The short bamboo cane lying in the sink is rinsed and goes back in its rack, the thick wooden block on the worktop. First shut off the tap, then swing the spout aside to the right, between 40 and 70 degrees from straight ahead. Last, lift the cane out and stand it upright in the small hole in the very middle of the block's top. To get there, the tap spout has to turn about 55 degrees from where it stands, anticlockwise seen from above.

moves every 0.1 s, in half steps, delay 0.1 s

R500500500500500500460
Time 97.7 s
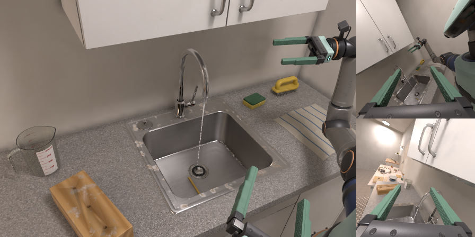C539 R578597453400507496494480598080e642663443 L541592323539507592585535461080e516656248

R498506504497502499460
R492514510496504498460
R480532522491510496460
R470550535484518493460
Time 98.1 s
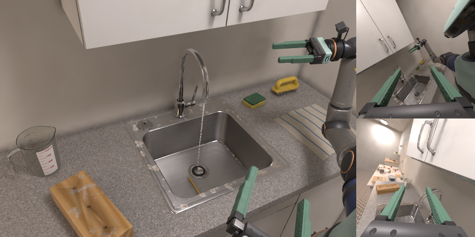C539 R576599454400508498497483598052e642663443 L541592323539507592585535461080e516656248

R462564545480522491460
R458574550478524490462
R457578553478526490500
R456580554476528489500
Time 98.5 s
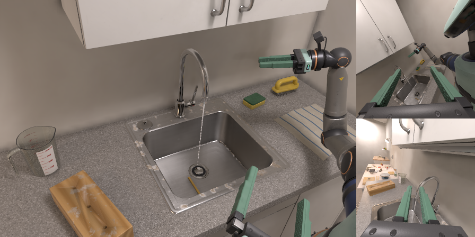C539 R568614464402515513512498599016e642670440 L541592323539507592585535461080e516656248

R459578552476526489500
R459578552476526489500
R459578552478526490500
R459576552478526490500
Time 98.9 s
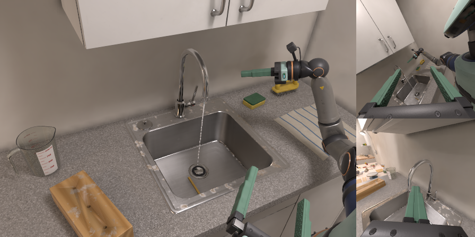C539 R558631475408527528532513594000e644675437 L541592323539507592585535461080e516656248

R461576550478526490500
R460578549476528489500
R460578549475528490500
R459574552478526490500
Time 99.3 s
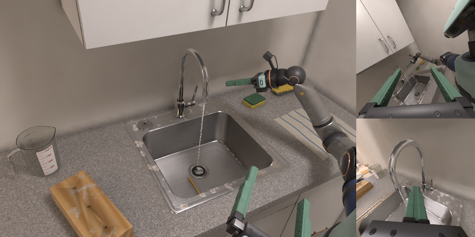C539 R550645485416538538548524584000e644674437 L541592323539507592585535461080e516656248

R459568552478526490500
R459558552478526490500
R461548548478526490500
R467540545480524491500
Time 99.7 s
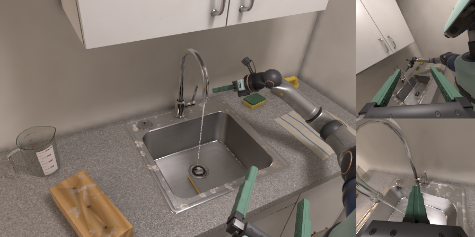C539 R541660495427551545565532569000e641665442 L541592323539507592585535461080e516656248

R472536546481522493500
R472534546481522493500
R469534541481520493500
R474526530485514495500
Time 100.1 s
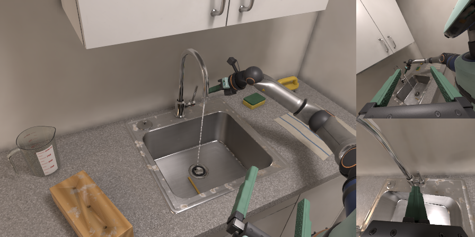C539 R533670506440564548579537549000e630659447 L541592323539507592585535461080e516656248

R483516518491510496500
R494506509
hold
R498500501
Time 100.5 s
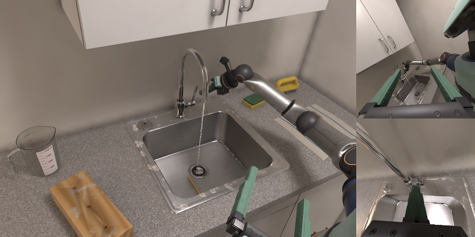C539 R530673509445568548583537542000e619660446 L541592323539507592585535461080e516656248

hold
hold
R498500504
R493502511
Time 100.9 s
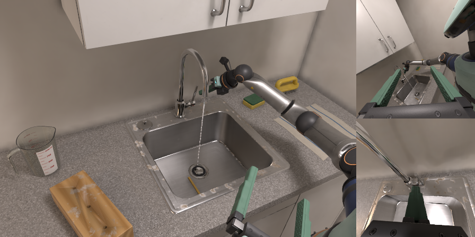C539 R529673509445568548583537542000e619660446 L541592323539507592585535461080e516656248

R488502522
R485502528
R483502529
R486502527
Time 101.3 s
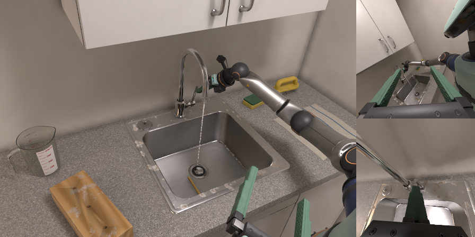C539 R527674513445568547582538542000e614660446 L541592323539507592585535461080e516656248

R490500525
R489500528
R492502524
R494504518
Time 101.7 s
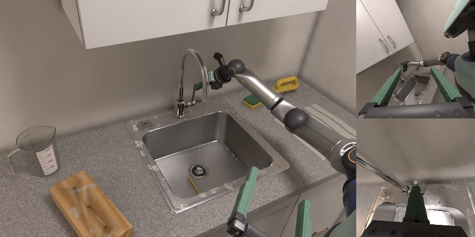C539 R524673519444569547582538543000e608657445 L541592323539507592585535461080e516656248

R497504511
hold
hold
hold
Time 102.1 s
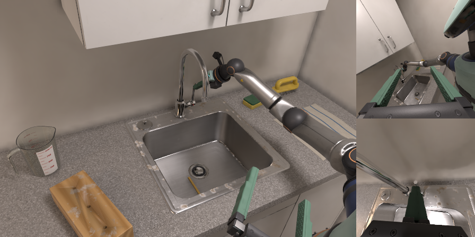C539 R524673519445569547582537543000e606656445 L541592322539507592585535461080e516656248

R503500498502502499500
R512496485502502496500
R527486460500500493500
R541474437500500488500
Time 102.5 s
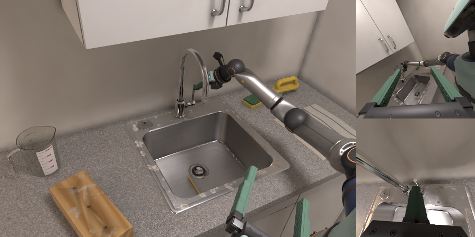C539 R525673517446569548583535542000e608657446 L541592323539507592585535461080e516656248

R546470422500500486500
R549470415501500483540
R546466412501498483540
R543462410499498484540
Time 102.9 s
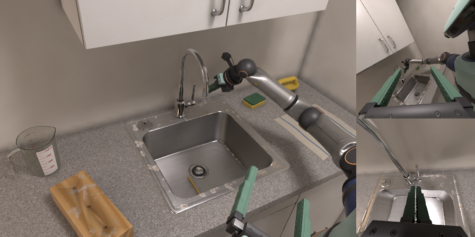C539 R536666501454574549587526542008e620656447 L541592323539507592585535461080e516656248

R540460409498500482540
R537458408498500482535
R530460413499500484500
R520466419499500484500e482476504
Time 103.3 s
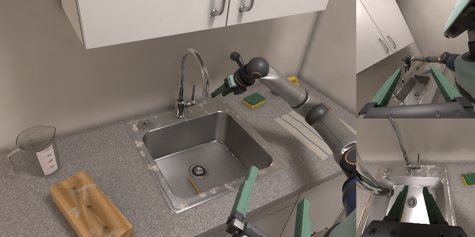C539 R543658484462578550589516543039e625652448 L541592323539507592585535461080e516656248

R496474425498500482500e453472504
R473480434499500484500e432474500
R451490455500498486500e426482494
R443500481500498488500e434480492
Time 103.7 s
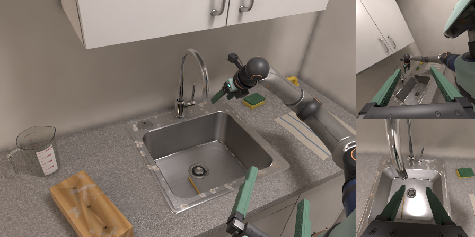C539 R542652467472582550590504543056e616647449 L541592323539507592585535461080e516656248

R450510510500500493500e462476496
R459516533e483476499
R468518543
R475516544
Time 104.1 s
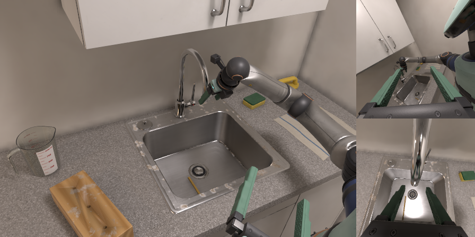C539 R531654470476583551590500543056e606642448 L541592323539507592585535461080e516656248

R482514532
R487508520
hold
R499500503
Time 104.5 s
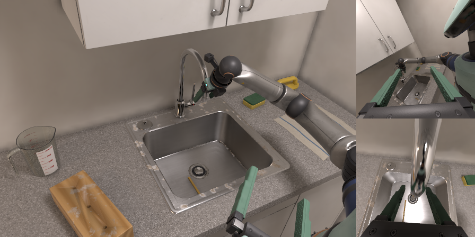C539 R528656476476583550590500543056e605642447 L541592323539507592585535461080e516656248

hold
hold
R500500500500500500466
hold
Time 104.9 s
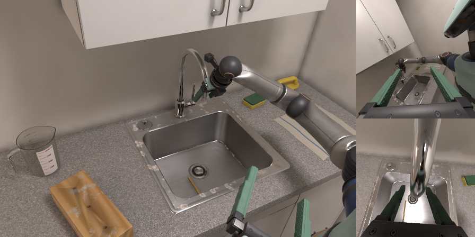C539 R528656476476583551590500543056e605643447 L541592323539507592585535461080e516656248

hold
hold
hold
hold
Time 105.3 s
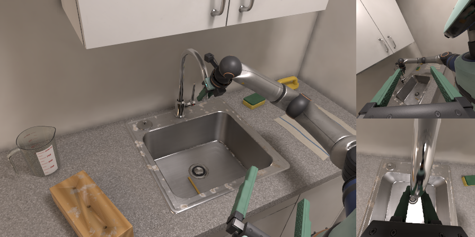C539 R528656476476583551590500543023e605643447 L541592323539507592585535461080e516656248

R500500500500500500497
hold
hold
R507500503500498500496
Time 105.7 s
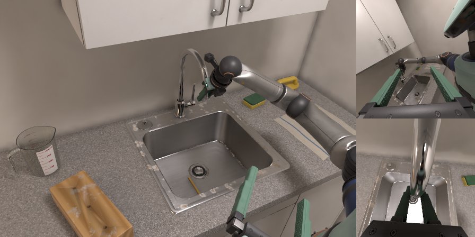C539 R528656476475583550590500543023e605643447 L541592323539507592585535461080e516656248

R515500509500496500508
R529500517500492500500
R540500527500488500500
R548500536500484500500
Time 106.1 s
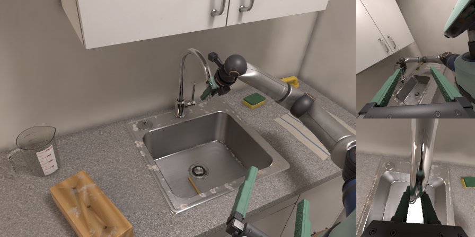C539 R531656478474583550589500547023e609643448 L541592323539507592585535461080e516656248

R552500541500482500500
R550500546500480500500
R545500550499482498500
R541500554500482500500
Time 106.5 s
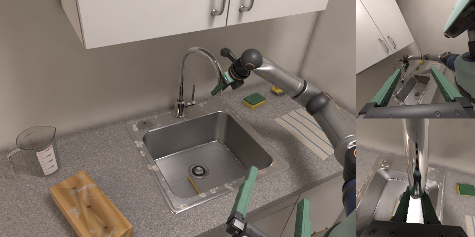C539 R541656486467583546581500558023e623642450 L541592323539507592585535461080e516656248

R538500557500482500500
R534500559500482500500
R528498560500482500500
R523498559502484499500
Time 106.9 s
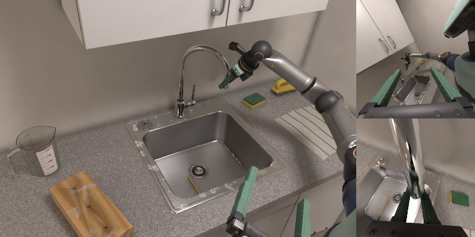C539 R550656500461583540571500570023e631640449 L541592323539507592585535461080e516656248

R517498550501486502500
R511498536501490502500
R508500524502494499500
hold
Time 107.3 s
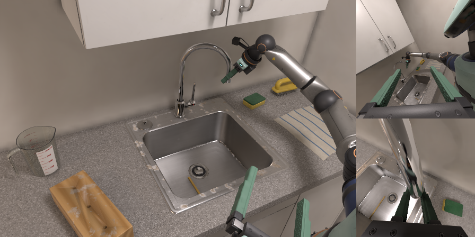C539 R553656509457583536565500576023e630640450 L541592323539507592585535461080e516656248

R502500503500500500500
hold
hold
R502500499500500500521
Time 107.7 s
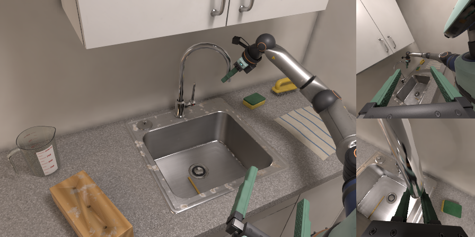C539 R553656511457583536564500577023e629640450 L541592323539507592585535461080e516656248

hold
hold
hold
R501500497
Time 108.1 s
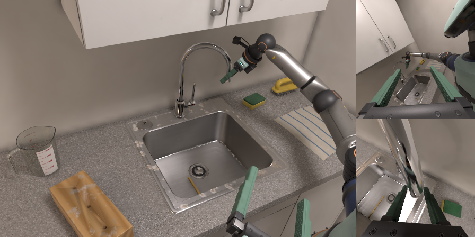C539 R553656511457583536564500577044e629640450 L541592323539507592585535461080e516656248

R507500493499502498500
R517500485
R534500472496506498500
R545502458495508496500
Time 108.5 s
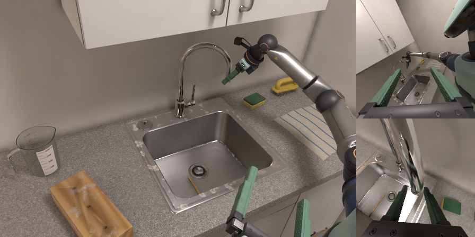C539 R556657508458583536565500576044e631639449 L541592323539507592585535461080e516656248

R538512448494510494500
R520526441491510494500
R493540436491512494500
R469552435491512494500
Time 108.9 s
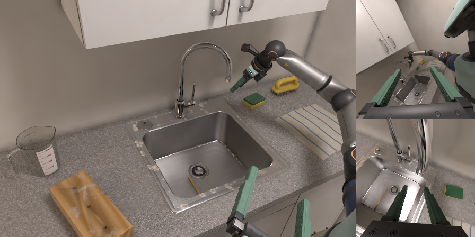C539 R562660497464587535571501571044e643637447 L541592323539507592585535461080e516656248

R454560434491510494500
R450560435491510494500
R449562433491510494500
R448560431491512494500
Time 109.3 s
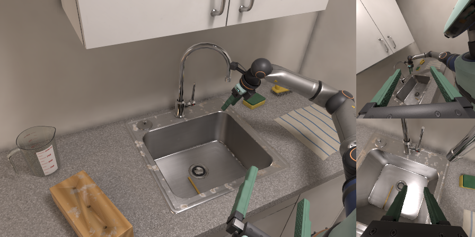C539 R553673482471590532576501565044e638639448 L541592323539507592585535461080e516656248

R448562431491512494500
R446564432494512494500e438528503
R446564432494512494500
R449560433492510495500
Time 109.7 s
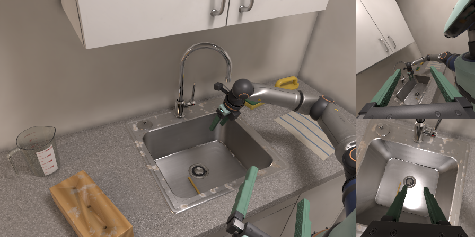C539 R542686467478593530582501557044e626646449 L541592323539507592585535461080e516656248

R451564434491510494500
R455566439489510493490
R463574445485510491500
R474582455478508488500
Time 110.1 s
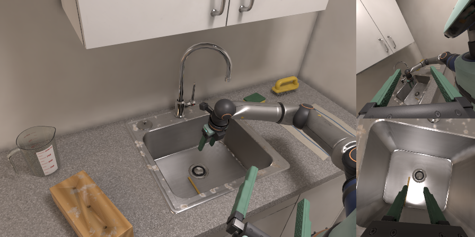C539 R532700453485596524586500551038e612653447 L541592323539507592585535461080e516656248

R487592464473506486500
R493596469470506486500
R495598473470506486500
R494594475473506486500
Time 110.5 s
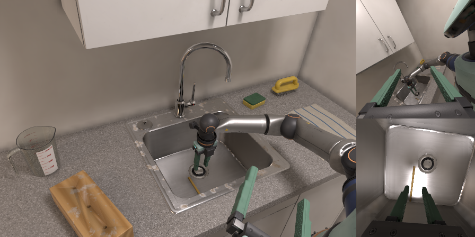C539 R529718446496600507589500547034e603661443 L541592323539507592585535461080e516656248

R497584480479504489500
R499572487484502493500
R499550494
R499530498497500499500
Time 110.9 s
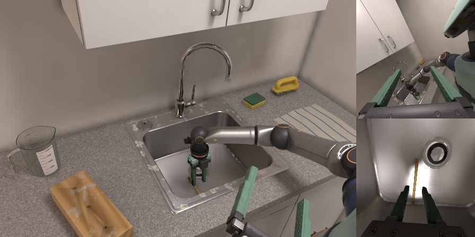C539 R528738441505599489590500544034e596668437 L541592323539507592585535461080e516656248

R500514500500500500500
hold
hold
R499508498
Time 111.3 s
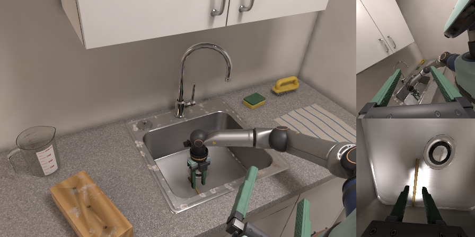C539 R528741441505599489590500544034e595669436 L541592323539507592585535461080e516656248

R501522497
R500536496
R501540497
R501532497
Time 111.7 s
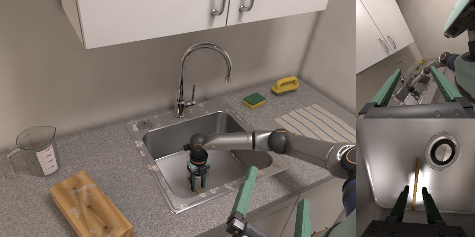C539 R528746441505599489590500544034e594671435 L541592323539507592585535461080e516656248

R502522499
hold
hold
hold
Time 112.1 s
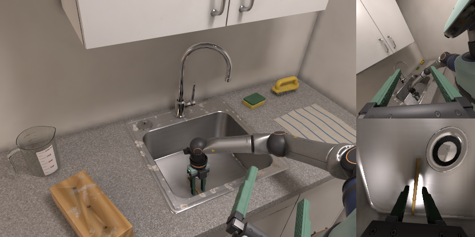C539 R528750440505599489590500544034e593673434 L541592323539507592585535461080e516656248

R498500501500500500466
hold
hold
hold
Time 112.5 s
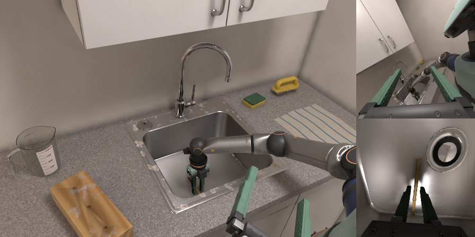C539 R528750440505599489590500544019e593673434 L541592323539507592585535461080e516656248

hold
hold
R500494500
R499486503
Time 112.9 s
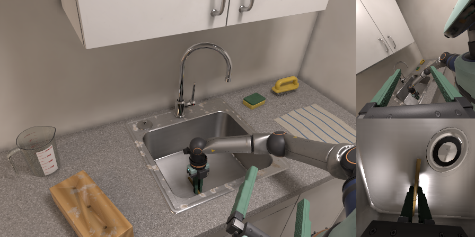C539 R528750440505599489590500544009e593673433 L541592323539507592585535461080e516656248

R498470504
R497454507
R497452507
R497464507
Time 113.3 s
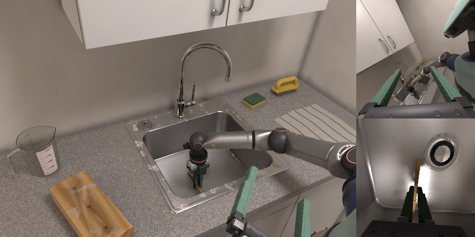C539 R528743441505599489590500544009e594671435 L541592323539507592585535461080e516656248

R498480504
hold
R500498500
hold
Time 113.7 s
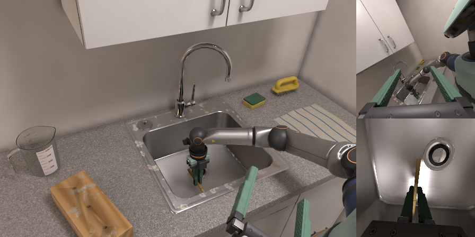C539 R527739442505599489590500544009e594669436 L541592323539507592585535461080e516656248

hold
R497490499502496503500
R494476499503494508500
R488456500505490516500
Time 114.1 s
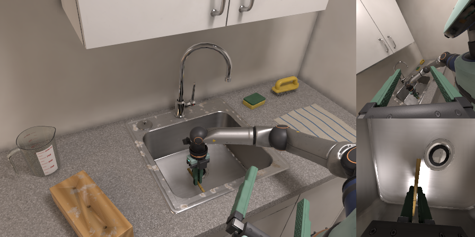C539 R527737442504599490589501545009e595668437 L541592323539507592585535461080e516656248

R483438499508484521500
R482426497510480524500
R479420497509480525500
R476416496508480528500
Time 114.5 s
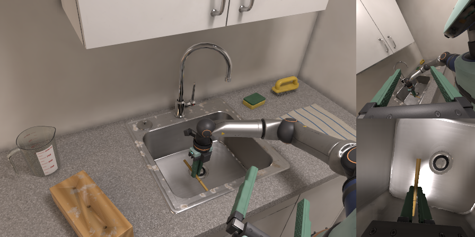C539 R523724442488599496582512556009e601664441 L541592323539507592585535461080e516656248

R475414494509478530500
R471422487511478529500
R462426481510478527500
R453434473510478527500
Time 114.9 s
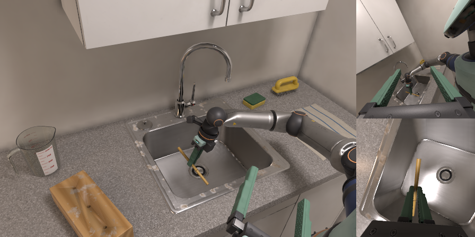C539 R517706439468595500568524570009e608659445 L541592323539507592585535461080e516656248

R446438466511478529500
R442440461511480529500
R441438462509480530500
R442440461509478530500
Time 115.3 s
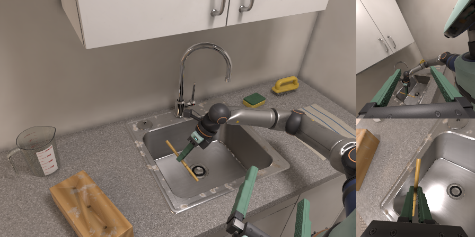C539 R506692432448586500550530581009e606658445 L541592323539507592585535461080e516656248

R442438461511478529500
R442438461511478529500
R444440460511478529500
R445444461511480529500
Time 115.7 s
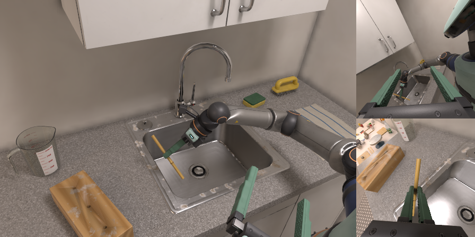C539 R494678423432573496529532590009e601658443 L541592323539507592585535461080e516656248

R444444460511480529500
R439452455509480530500
R434462451509478530500
R432472448511478529500
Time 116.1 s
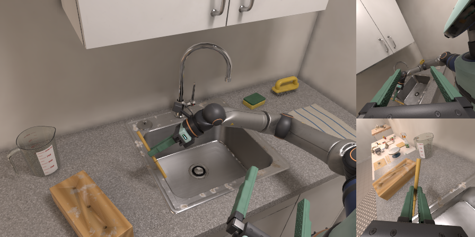C539 R481667413419557489508530595009e595659441 L541592323539507592585535461080e516656248

R431476446511480529500
R430476445511480529500
R431476446512478530500e459506472
R430476445510478531500e457504468
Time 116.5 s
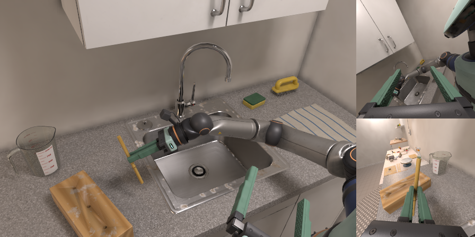C539 R466662401411540479487521597009e586662435 L541592323539507592585535461080e516656248

R432478448509480530500
R433478445511480529500
R434480447511480529500
R439488451509482525500
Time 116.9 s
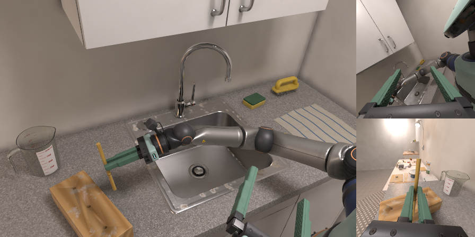C539 R452657389408522467468509594009e576662427 L541592323539507592585535461080e516656248

R448500459507486519500
R459514469505492511500
R469526477503496505500
R482524486502498503500
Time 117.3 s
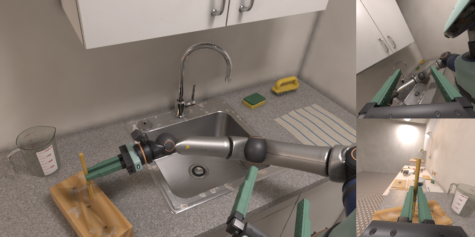C539 R442657381410513459459501591009e566662415 L541592323539507592585535461080e516656248

R490516492
R496510498
hold
hold
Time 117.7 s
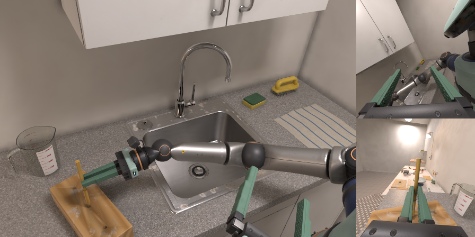C539 R439661379410512459458500591009e564664411 L541592323539507592585535461080e516656248

R500500500
hold
R498502501
R498508501
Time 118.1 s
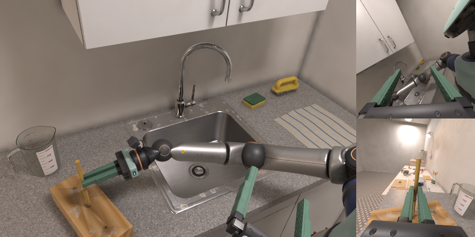C539 R439661379410512459458500591009e564664411 L541592323539507592585535461080e516656248

R498514501
R497516502
R498510501
R500506500
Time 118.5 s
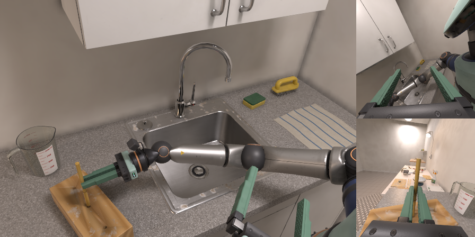C539 R439664379410512459458500591009e564665410 L541592323539507592585535461080e516656248

R500502500
hold
hold
R500502500
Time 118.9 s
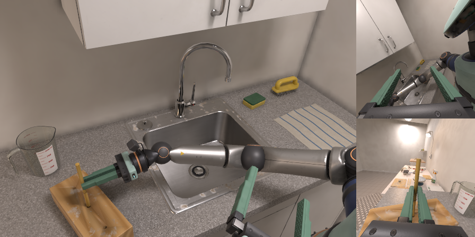C539 R439664379410512459458500591009e564666409 L541592323539507592585535461080e516656248

hold
R500506500
R500508500
R500514500
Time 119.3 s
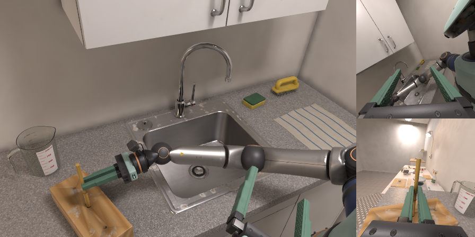C539 R439665379410512459458500591009e564666409 L541592323539507592585535461080e516656248

R500520500
R500528500
R498534501
R500538500
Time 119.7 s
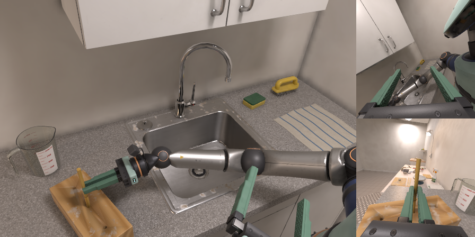C539 R439670380410512459458500591009e564668408 L541592323539507592585535461080e516656248

R500538500
R500534500
R500530500
R500520500
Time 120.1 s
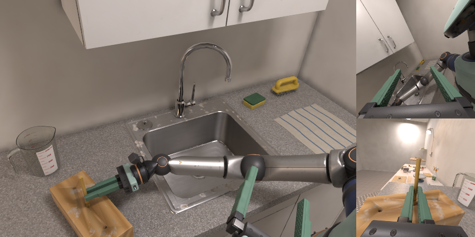C539 R439678379410512459458500591009e564672405 L541592323539507592585535461080e516656248

R500512500
R500504500
hold
hold
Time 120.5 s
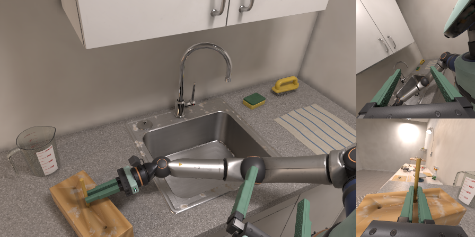C539 R439680380410512459458500591009e564673403 L541592323539507592585535461080e516656248

hold
R500502500500500500523
hold
hold
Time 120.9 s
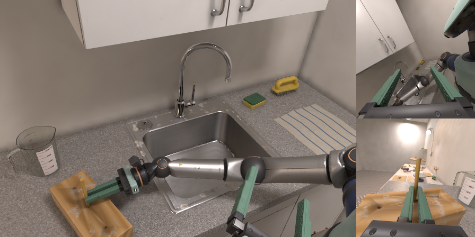C539 R439680380410512459458500591014e565673403 L541592323539507592585535461080e516656248

hold
hold
hold
hold
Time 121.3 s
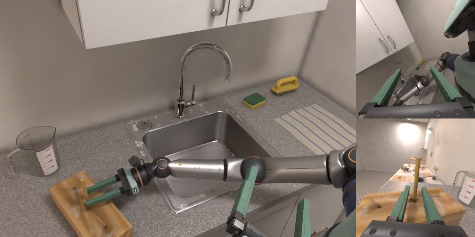C539 R439680380410512459458500591032e565673403 L541592323539507592585535461080e516656248

R507496503
R517492508
R534486517
R549476521500500500540
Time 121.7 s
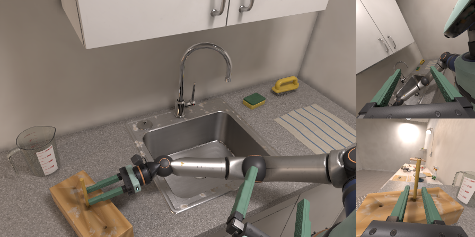C539 R441679381410512459458500591032e566674406 L541592323539507592585535461080e516656248

R561462526499500498540
R569450528499500498540
R572446528500498500537
R564448526
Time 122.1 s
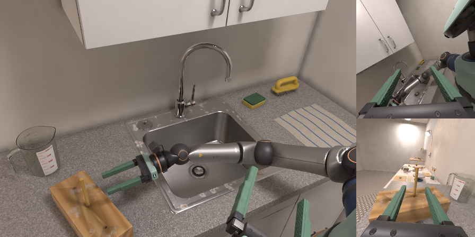C539 R455670387410513459459500591056e577672422 L541592323539507592585535461080e516656248

R547460518
R530472510
R514488503
R504496502
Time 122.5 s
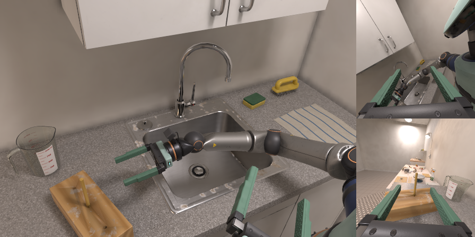C539 R464663391410512459458500591080e586669432 L541592323539507592585535461080e516656248

hold
hold
hold
hold
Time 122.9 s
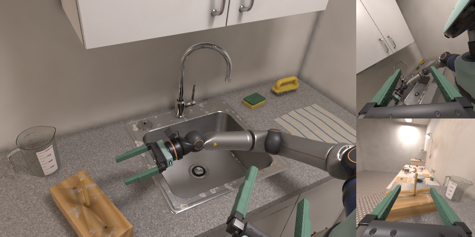C539 R464663391410512459458500591080e586669432 L541592323539507592585535461080e516656248

hold
hold
hold
hold
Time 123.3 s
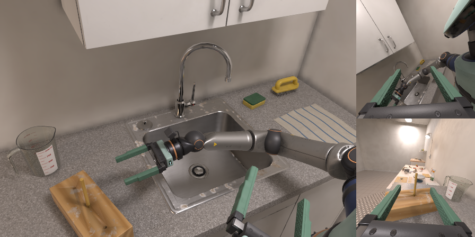C539 R464663391410512459458500591080e586669432 L541592323539507592585535461080e516656248

hold
hold
hold
hold
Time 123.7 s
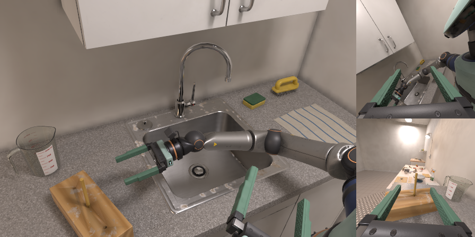C539 R464663391410512459458500591080e586669432 L541592323539507592585535461080e516656248

done
